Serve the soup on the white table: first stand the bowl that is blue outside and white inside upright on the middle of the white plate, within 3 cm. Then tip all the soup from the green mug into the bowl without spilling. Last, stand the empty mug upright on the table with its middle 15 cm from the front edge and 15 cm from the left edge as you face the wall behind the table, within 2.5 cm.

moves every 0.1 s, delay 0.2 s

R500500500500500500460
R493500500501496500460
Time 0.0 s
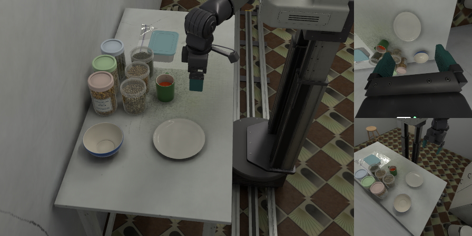C549 R518700460500600500487500401094e533651480

R482500500503490500460
R467500500505481500500
R454500501507474500462
R447499501508469501500
R445499501508468503500
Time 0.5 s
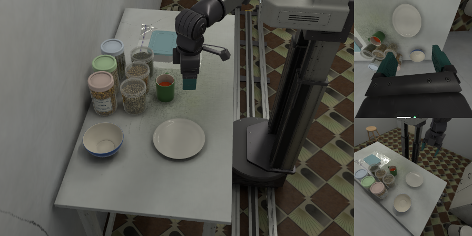C549 R509700461500600505506505400076e527651478

R444498501508468504500
R444498500508468504500
R443497500507468505500
R444497500506467506500
R443496500505467507500
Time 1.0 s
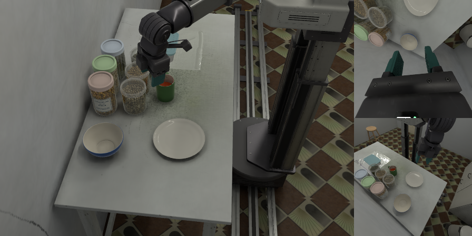C549 R481699461490598516557519420052e505651472

R443496499505468508500
R449496499504472508500
R461496499503478506500
R477497499501486504500
R490498499
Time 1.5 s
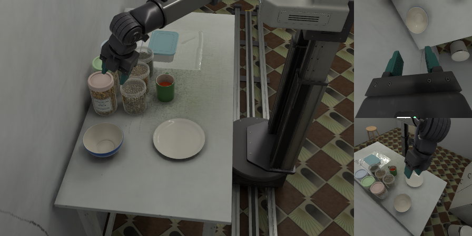C549 R454698461471595513586532461052e488651471

R498499499500498501500
R500500500
hold
hold
hold
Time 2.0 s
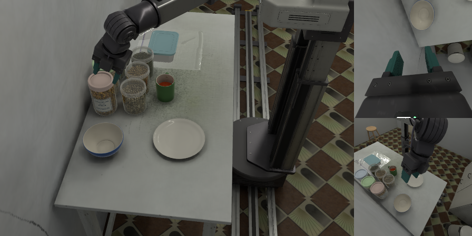C549 R450697461468594511589534469052e484651472

R500501500
R500504500e501504500
R500509500e501509500
R500514500e501514500
R500518500e501518500
R500522500e500521500
R500526500e500523500
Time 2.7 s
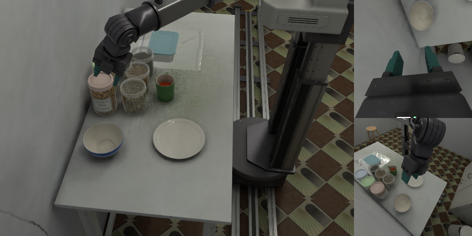C549 R450700461468594511589534469052e484654472

R500530500e498524501
R500531500e498524501
R500531500e499524500
R500529500e500524500
R500530500e500524500
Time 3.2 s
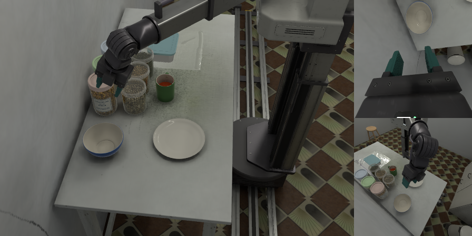C549 R450712461469594511589533469052e484666472

R500530500e500524500
R500530500e500524500
R500530500e500524500
R500530500e500524500
R500530500e500524500
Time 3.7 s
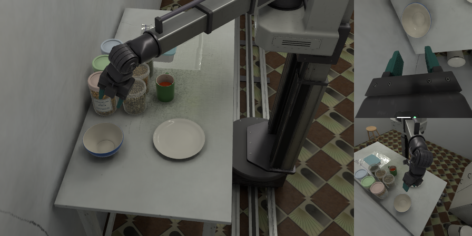C549 R450725461469594511589533469052e484679472

R500530500e500524500
R500530500e500524500
R500530500e500524500
R500530500e500524500
R500529500e501524500
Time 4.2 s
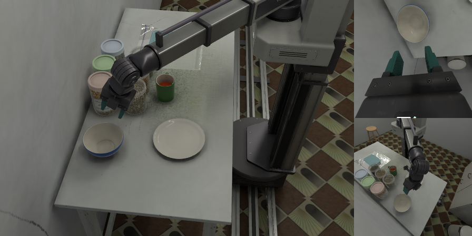C549 R450737461469594511589533469052e484691472

R500530500e500524500
R500530500e500524500
R500530500e500524500
R500529500e501524500
R500529500e501524500
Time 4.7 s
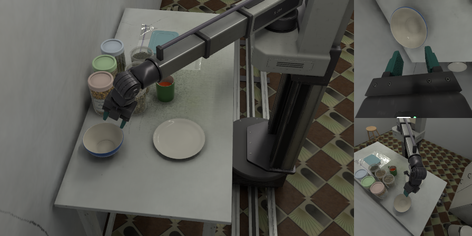C549 R450750461469594511589533469052e484704472

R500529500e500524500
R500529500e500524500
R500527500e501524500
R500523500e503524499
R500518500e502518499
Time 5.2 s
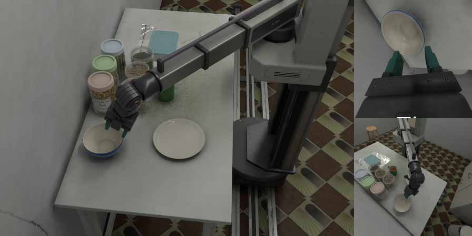C549 R450762461469594511589533469052e484716472

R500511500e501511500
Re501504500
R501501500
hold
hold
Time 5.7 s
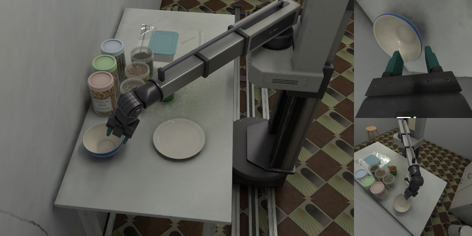C549 R450770461468594511589534469052e484724472

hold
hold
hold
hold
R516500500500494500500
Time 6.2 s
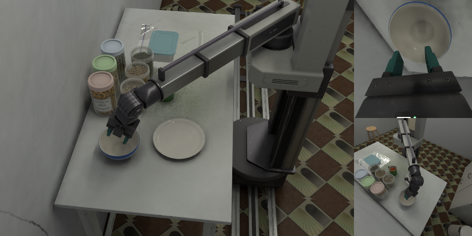C549 R450770461468594511589534469052e485724472

R532500500500488500500
R542499500500485500500
R537500500499487500500
R524500500499492500500
R510500500500496500500
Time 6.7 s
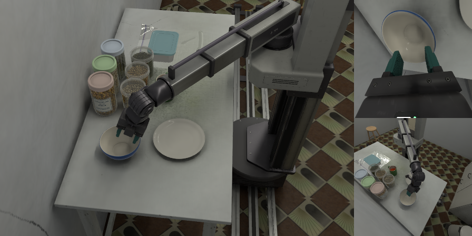C549 R460770461467594507592534481052e495724474

hold
R499501500500500500500
hold
R500502500
R500508500e500508499
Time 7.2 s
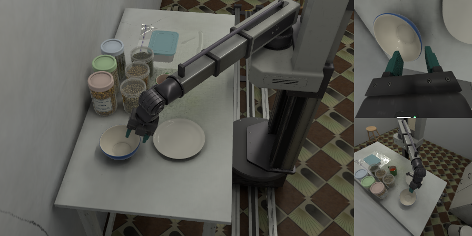C549 R466770461466594504593534488052e501724476

R500518500e499516500
R500526500e498523500
R500530500e498525500
R500530500e498524500
R500528500e499524500
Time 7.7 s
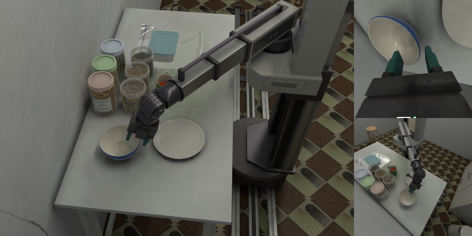C549 R466776461466594504593534488052e501730476

R500522500e501523499
hold
hold
R500499500
hold
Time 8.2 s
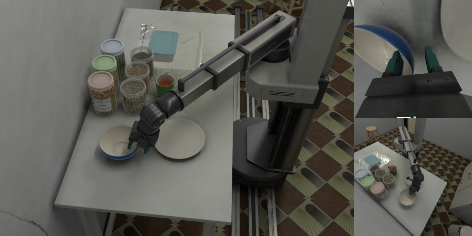C549 R466787461466594504593534488052e501741476

hold
R500500500500500500460
R500500500500500500460
R500500500500500500460
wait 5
R500500500500500500460
R500500500500500500461
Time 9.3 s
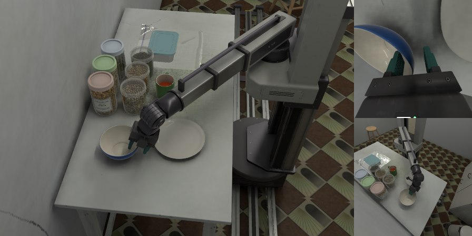C549 R466787461466594504593534488047e501741476

hold
hold
hold
hold
hold
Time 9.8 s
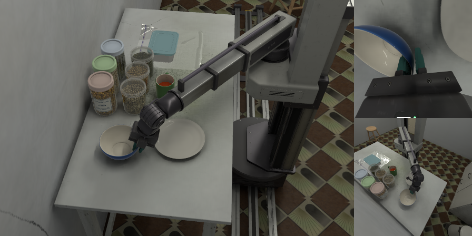C549 R466787461466594504593534488013e501741476

hold
R500497500
R500490500e501491500
R500482500e501483500
R500477500e501478500
R500476500e501478500
R500482500e501484500
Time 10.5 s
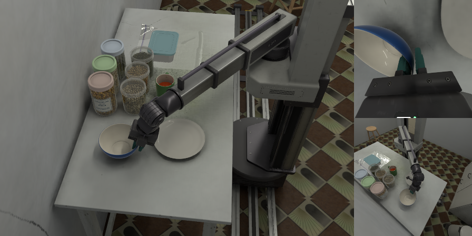C549 R466783461467594504593534488013e501737476

Re501493500
hold
hold
hold
R508499503500498501500
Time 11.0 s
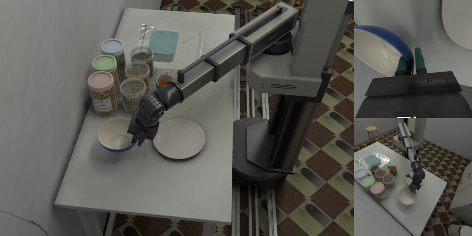C549 R466777461467594504593534488013e501731476

R518499507500496502500
R534499513500493502500
R547499517501490501500
R556500520501488500500
R558499521500487500500
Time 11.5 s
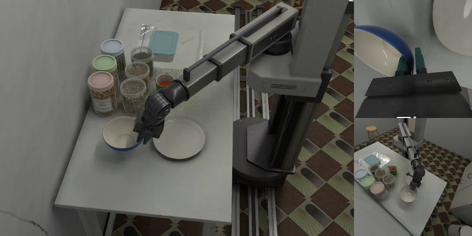C549 R473777463465594502593535493013e508731480

R558499521500487500500
R558499521500487501500
R556500521500488501500
R552500519500488500500
R541500515501491500500
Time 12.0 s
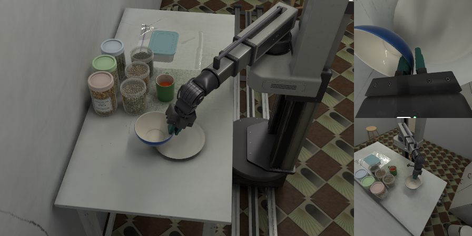C549 R499776472465594496593535512013e535731495

R527499509500494500500
R513500504
R504500501500499501500
hold
hold
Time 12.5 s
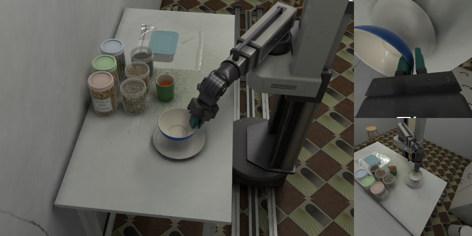C549 R519777479467594490590535526013e551731504

hold
R500502500e500503501
R500509500e500510501
R500517500e500518501
R500521500e500522501
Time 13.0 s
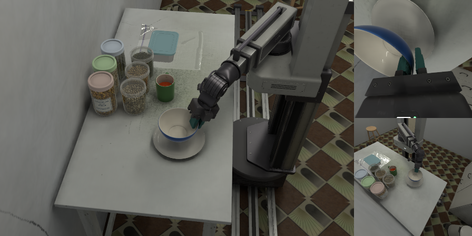C549 R519777479466594491590535527013e551731504

R500519500e500520501
R500512500e500513501
hold
hold
R500499500500500500534
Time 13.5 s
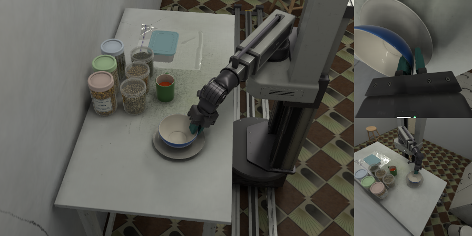C549 R519785479466593490590536527013e551740504

R500500500500500499500
hold
hold
hold
hold
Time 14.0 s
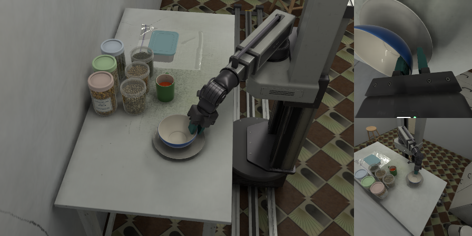C549 R519785479467594490590535527025e551740504

hold
R500500500
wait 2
R500499500
R500494500e500494501
R500486500e500486501
R500477500e501479501
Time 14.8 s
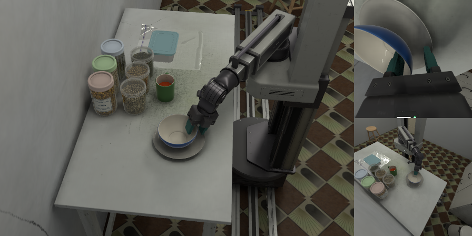C549 R519785479467594490590535527047e551740504

R500473500e502476501
R500474500e501476501
R500478500e500478500
R500487500e500487500
hold
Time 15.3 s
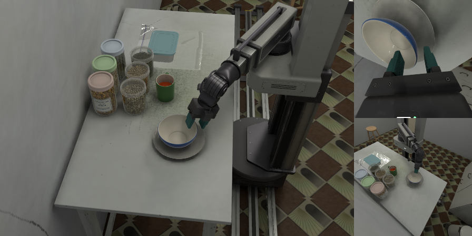C549 R519775479466594490590535527047e551730504

hold
hold
hold
R495501511506498500540
R490501523514496501540
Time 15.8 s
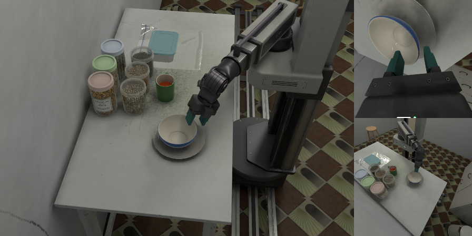C549 R519772479467594490590535527047e551726504

R483499538523494502540
R479494547529493503540
R476488552533492505540
R476482553533492506535
R476475553533492508500
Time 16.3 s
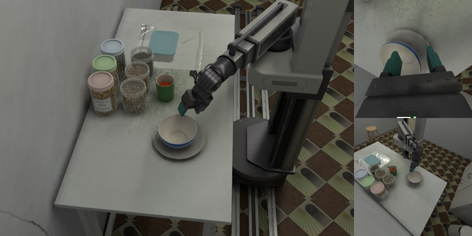C549 R512771495464592518586525545063e547726506

R475469552533492510500
R475463551532492512500
R475460549531492514500
R480464540525493513500
R485471529519495510500
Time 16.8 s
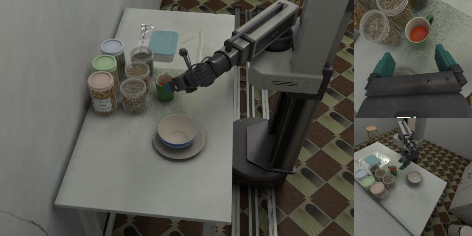C549 R501759519449568553577508564094e544726511

R492482515510498506500
R497491506504499503500
hold
hold
hold
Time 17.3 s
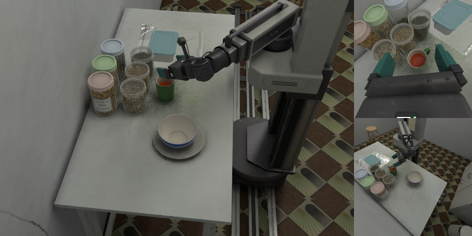C549 R495748531437544563571500571094e544727518

R500502500
R500509500e500509499
R500518500e500517499
R500525500e499523500
R500527500e499524500
R500525500e500524499
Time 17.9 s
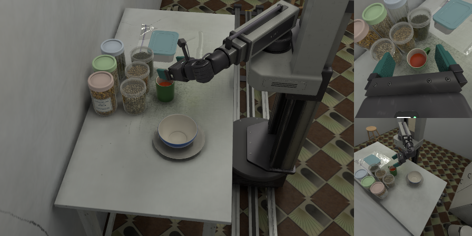C549 R495751531437544563571500571094e544730518

R500519500e500520499
hold
hold
hold
hold
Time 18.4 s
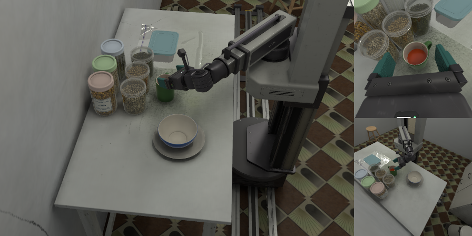C549 R495761531437544564571500571094e544740518

hold
R500502500
R500509500e500509499
R500517500e500517499
R500525500e499522500
R500530500e499524500
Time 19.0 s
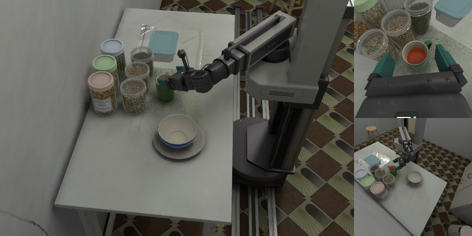C549 R495763531437544563571500571094e544741518

R500530500e499524500
R500528500e499524500
R500524500e500524499
R500518500e500521498
hold
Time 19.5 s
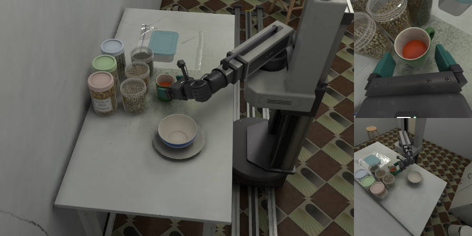C549 R495776532437545563571500571094e544753518

hold
hold
hold
hold
R493500507
R487499514501501500500
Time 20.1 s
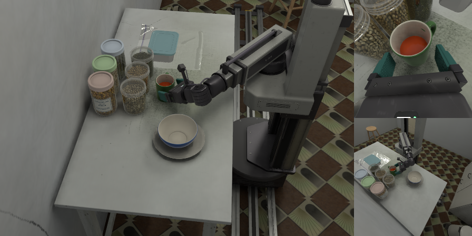C549 R495780531437544563571500571094e544758518

R485499516
R489500511
R495500506
R498500502
hold
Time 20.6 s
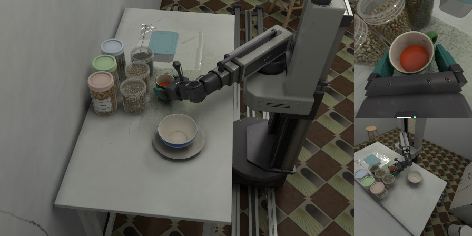C549 R490779537437544564572500570094e540758522

R500500500500500500470
hold
hold
hold
hold
hold
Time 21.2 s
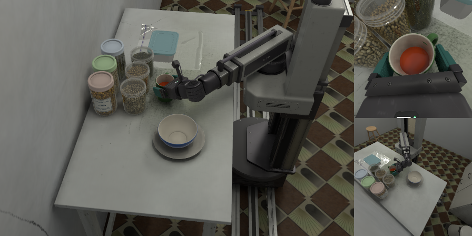C549 R490779537437544564571500570088e540758522

hold
hold
hold
hold
R500498500
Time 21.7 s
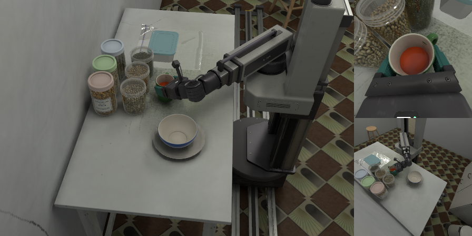C549 R490779537437544564571500570077e540758522

R500494500e500494500
R500487500e500488500
R500481500e500481500
R500474499e501478499
R501469499e502476499
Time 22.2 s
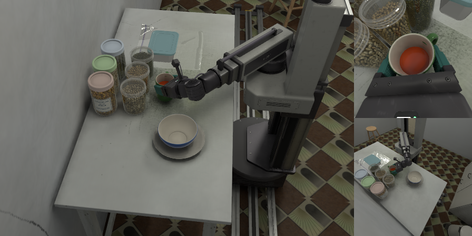C549 R490777537437544564571500570077e539756522

R501468500e502476499
R500470500e501476500
R500471500e501476500
R500472500e501476500
R501472500e501476500
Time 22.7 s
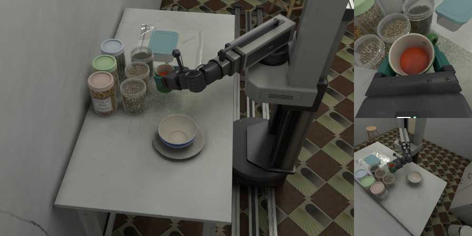C549 R490764537437542565571500570077e540744522

R500472500e501476500
R500472500e501476500
R500472500e500476500
R501472500e501476500
R501471500e501476500
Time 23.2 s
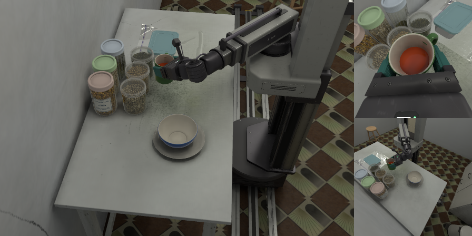C549 R490753537437542565571500570077e540731522

R500473500e500476500
R500478500e499476501
R500484500e499482501
Re500492501
hold
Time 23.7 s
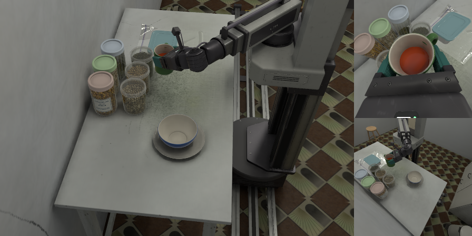C549 R490740537437543565571500570077e540719522

hold
hold
hold
R504499495500499500500
R509499489500498500500
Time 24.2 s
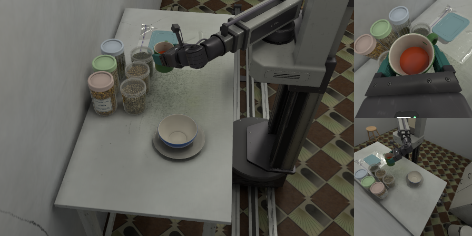C549 R490738537437544564571500570077e539717522

R516499478500496500500
R522499469500494500500
R528499461500493500500
R532501456500492500500
R532506453499493496500
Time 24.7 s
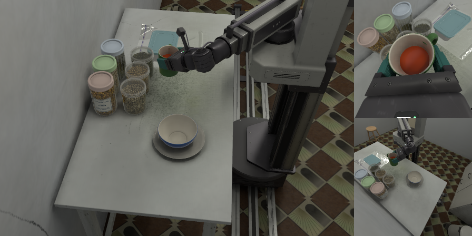C549 R495738529434544561568500574077e545717517

R530512451498494492500
R528515450497495490500
R528516450497495489500
R528516450497495488500
R528516449497495488500
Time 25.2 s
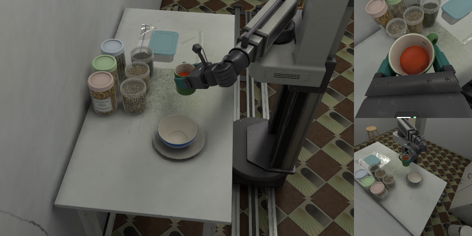C549 R511742506432551552559496581077e557717501

R527517449497496487500
R525518450497497486500
R520519455496498484500
R513518464496500483500
R506513478497501486500
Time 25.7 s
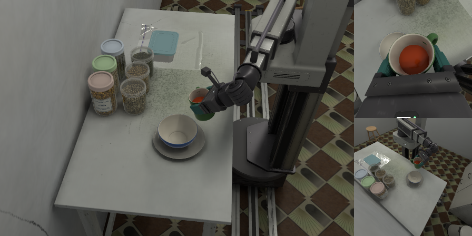C549 R524750481441567544551489585077e563717482

R501509489498502490500
R500504496
hold
hold
hold
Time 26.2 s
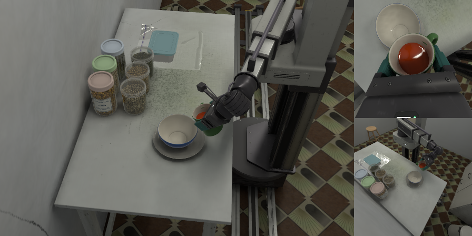C549 R527756470456580542550483585077e559717473

R499502500499501497500
R498504499499502495500
R495507499498503491500
R493509498497504488500
R492510498496505486500
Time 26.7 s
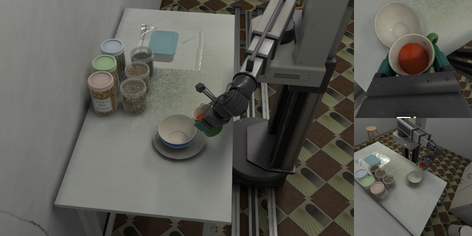C549 R527756470459581541550482585077e557717473

R491509498496505486500
R492507498496505486500
R494506498496504487500
R497505498495504489500
R498504497495504491500
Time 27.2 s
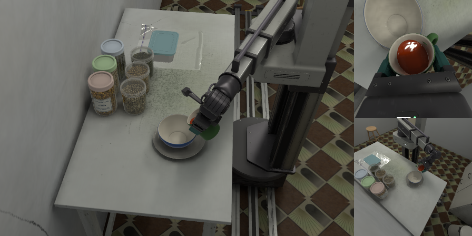C549 R523761469482591538552476582077e544717472

R499503497496504491500
R499503497496504490500
R498502497495504491500
R497501497495504491500
R497501498495504491500
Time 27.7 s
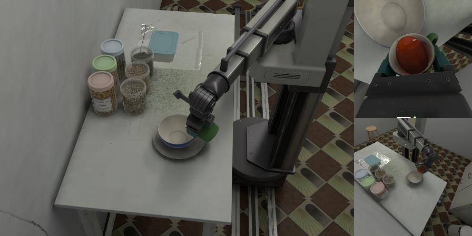C549 R522763468501595531553473580077e535717473

R496501499495505491500
R495500499494505492500
R493499500494504492500
R494498500494504492500
R494498500494504491500
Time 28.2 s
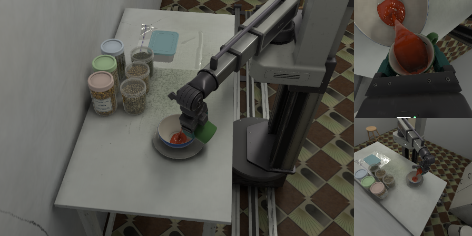C549 R520763467518596522556472578077e527717476

R495498499494505491500
R496497500494505492500
R496497500494504492500
R496495500493504492500
R495495499493505492500
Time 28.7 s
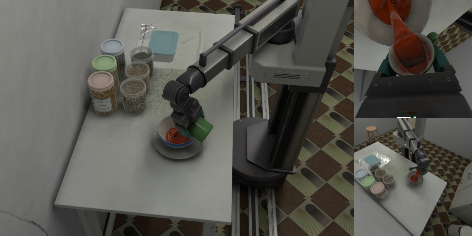C549 R517763467531594511557472577077e518717481

R496494500492505492500
R495493501491505491500
R493491502490505489500
R491488503489506488500
R491485503487507487500
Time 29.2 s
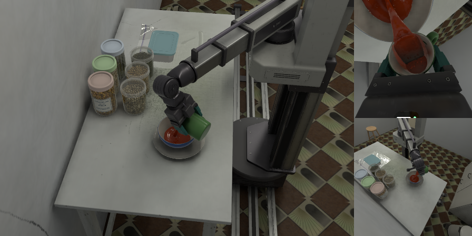C549 R515760467544590496560474576077e511717487

R491482504486508487500
R492481505487508488500
R493484505489506490500
R495487503492504493500
R497493502495502496500
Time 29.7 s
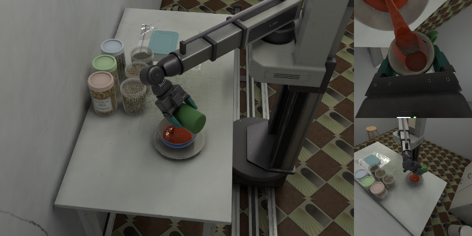C549 R511753468560574469564478573077e501717499

hold
hold
hold
hold
hold
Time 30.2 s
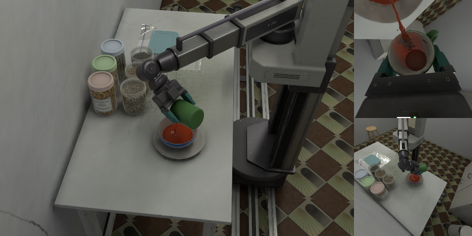C549 R509749469564567461566480573077e499717503

hold
hold
hold
hold
hold
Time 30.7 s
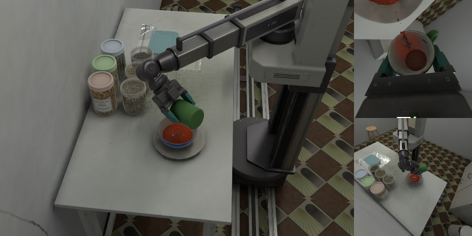C549 R509749469564567461566480573077e499717503

hold
hold
hold
hold
hold
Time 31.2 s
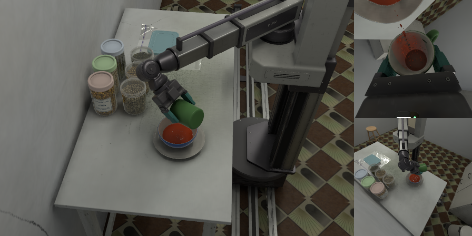C549 R509749469564567461566480573077e499717503

hold
hold
R503506498504498503500
R506514496510495508500
R511522494516491514500
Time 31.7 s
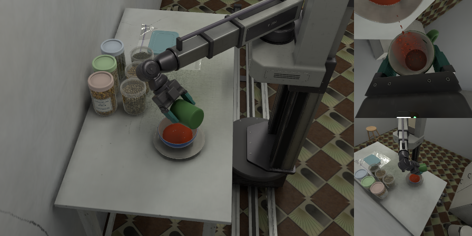C549 R509749469564567461566480573077e499717503

R513525494519489518500
R514524495521488521500
R513520496521488522500
R511515494520489523500
R510510489520489524500
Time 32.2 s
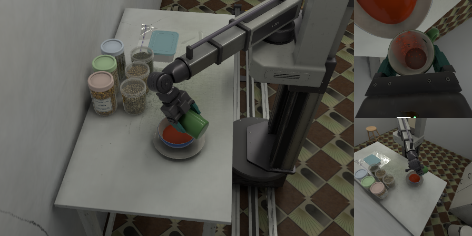C549 R515759467548587491560475576077e509717488

R505504482519491525500
R500499475518493526500
R497494467516495528500
R496488460514497529500
R496483456513499530500
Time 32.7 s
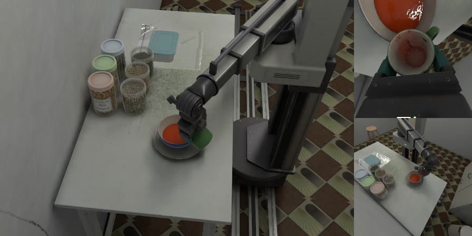C549 R518763460507596528559473576077e529717467

R496478455512499530500
R495474457512499531500
R493470460512500530500
R492471468509500525500
R492476477507500519500
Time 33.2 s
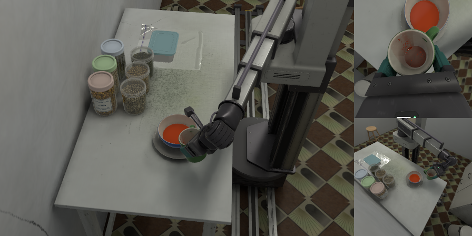C549 R515755439460578549567488574077e545717439

R495486488504500510500
R498495495502500504500
hold
hold
hold
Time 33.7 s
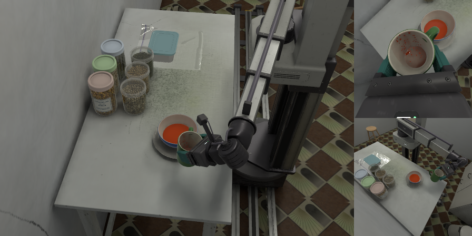C549 R512745429442559556569499573077e550717426

hold
R500499500
hold
hold
hold
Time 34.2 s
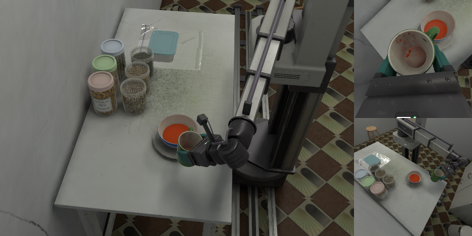C549 R512745429441559556568499573077e550717426

hold
hold
hold
hold
hold
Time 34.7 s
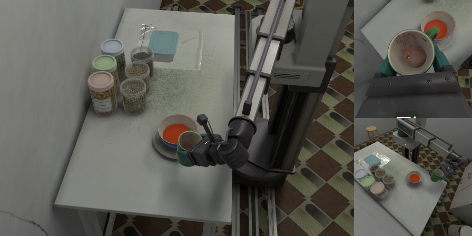C549 R512745429441559556568499573077e550717426

hold
hold
R501502500499500499500
R502505499498500497500
R502506499498500497500
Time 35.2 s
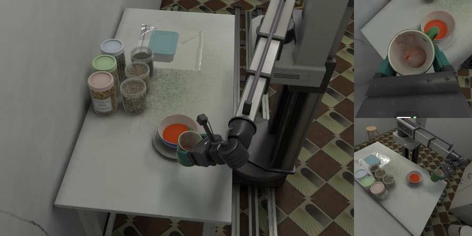C549 R512745429441559556568499573077e550717426

R501506499498500497500
hold
R500501500499500499500
hold
hold
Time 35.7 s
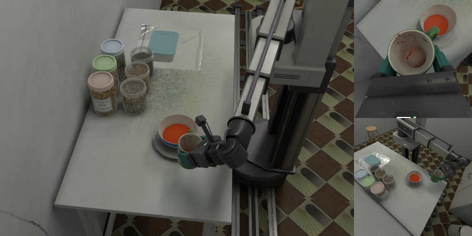C549 R513748429444563554568498573077e549717426

hold
hold
hold
hold
hold
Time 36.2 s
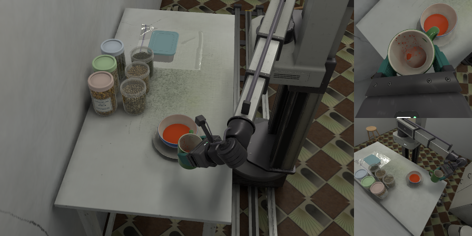C549 R513748429444563554568498573077e549717426

hold
hold
hold
hold
R501500500
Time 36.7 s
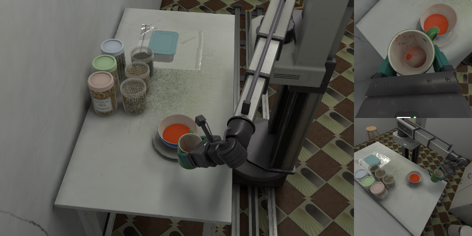C549 R513748429444563554568498573077e549717426

R501505500e500505500
R500512500e500513500
R500521500e499520500
R500527500e499523501
R500530500e498524501
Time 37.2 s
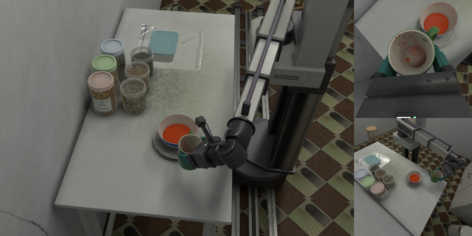C549 R513750429444564553568498573077e549719426

R500529500e498524501
R500528500e499524500
R501526500e500524500
R500527500e500524500
R500526500e500524500
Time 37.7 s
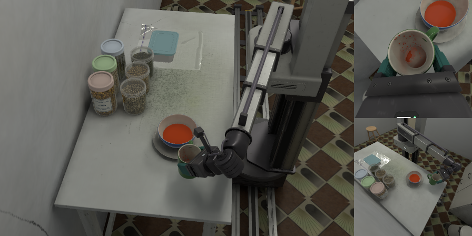C549 R513763429445565553568498573077e549731427

R500527500e499524500
R501526500e500524500
R501523500e501524499
R500516500e501519498
hold
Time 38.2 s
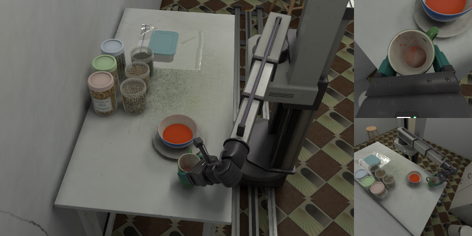C549 R513775429445565553568498573077e549744427

hold
hold
hold
hold
hold
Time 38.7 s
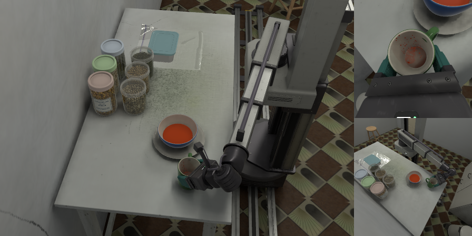C549 R513780429444564553568498573077e549749426

hold
R500500500500500500516
hold
hold
hold
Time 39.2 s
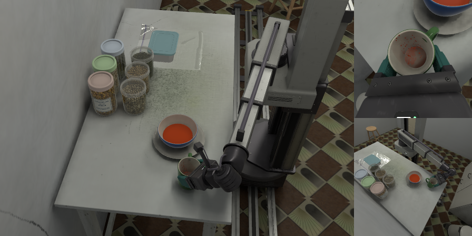C549 R513780429444564553568498573077e549749426

hold
hold
hold
R504500497
R508500493
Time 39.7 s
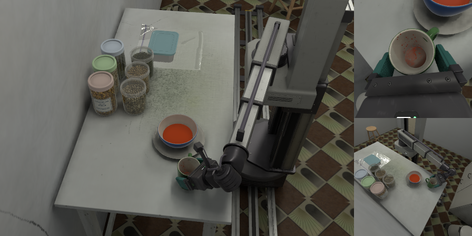C549 R513780429444564553568498573093e549749426

R512500489
R514500487
R511500490
R506500495
R501500499
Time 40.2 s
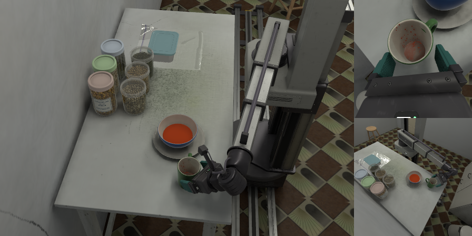C549 R516780426444564554568498573093e552749423

hold
hold
hold
hold
hold
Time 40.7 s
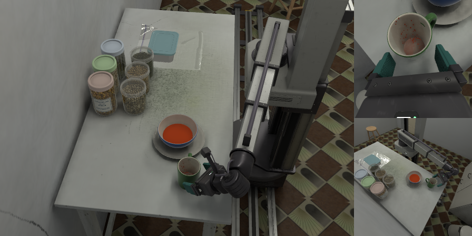C549 R518780424444564554568498573093e554749422

hold
hold
R500495500e499495499
R500487500e499487499
R500478500e500480499
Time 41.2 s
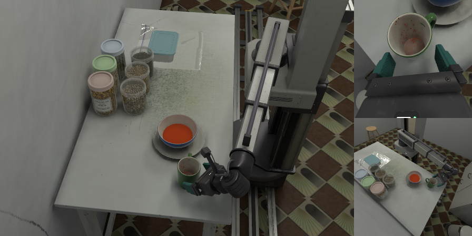C549 R518780424444564554568498573093e554749422

R500472500e500476498
R500470500e501476498
R500471500e501476498
R500471500e500476498
R500472500e500476499
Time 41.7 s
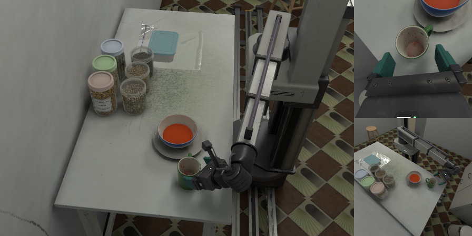C549 R518771424444563554568498573093e554739421

R500473500e500476499
R500473500e500476499
R500475500e499476500
R500482500e498479501
R500491500
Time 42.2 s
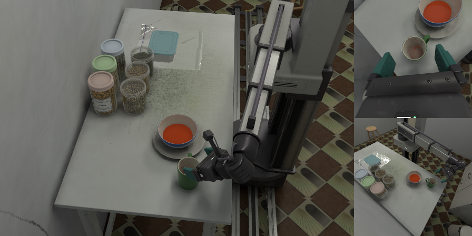C549 R518757424444562554568498573093e554727421

hold
hold
hold
hold
hold
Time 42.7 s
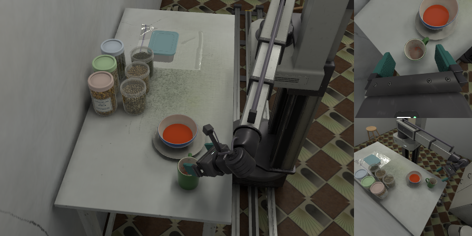C549 R518752424444564554568498573093e554721422

hold
hold
hold
hold
hold
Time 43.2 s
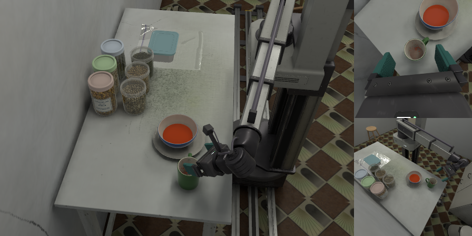C549 R518752424444563554568498573093e554721422

hold
hold
hold
hold
hold
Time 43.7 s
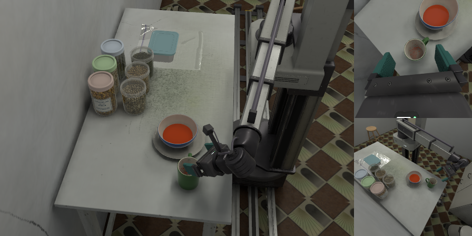C549 R518752424444563554568498573093e554721422

hold
hold
hold
hold
hold
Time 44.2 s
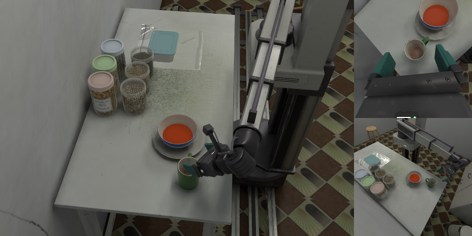C549 R518752424444563554568498573093e554721422

done
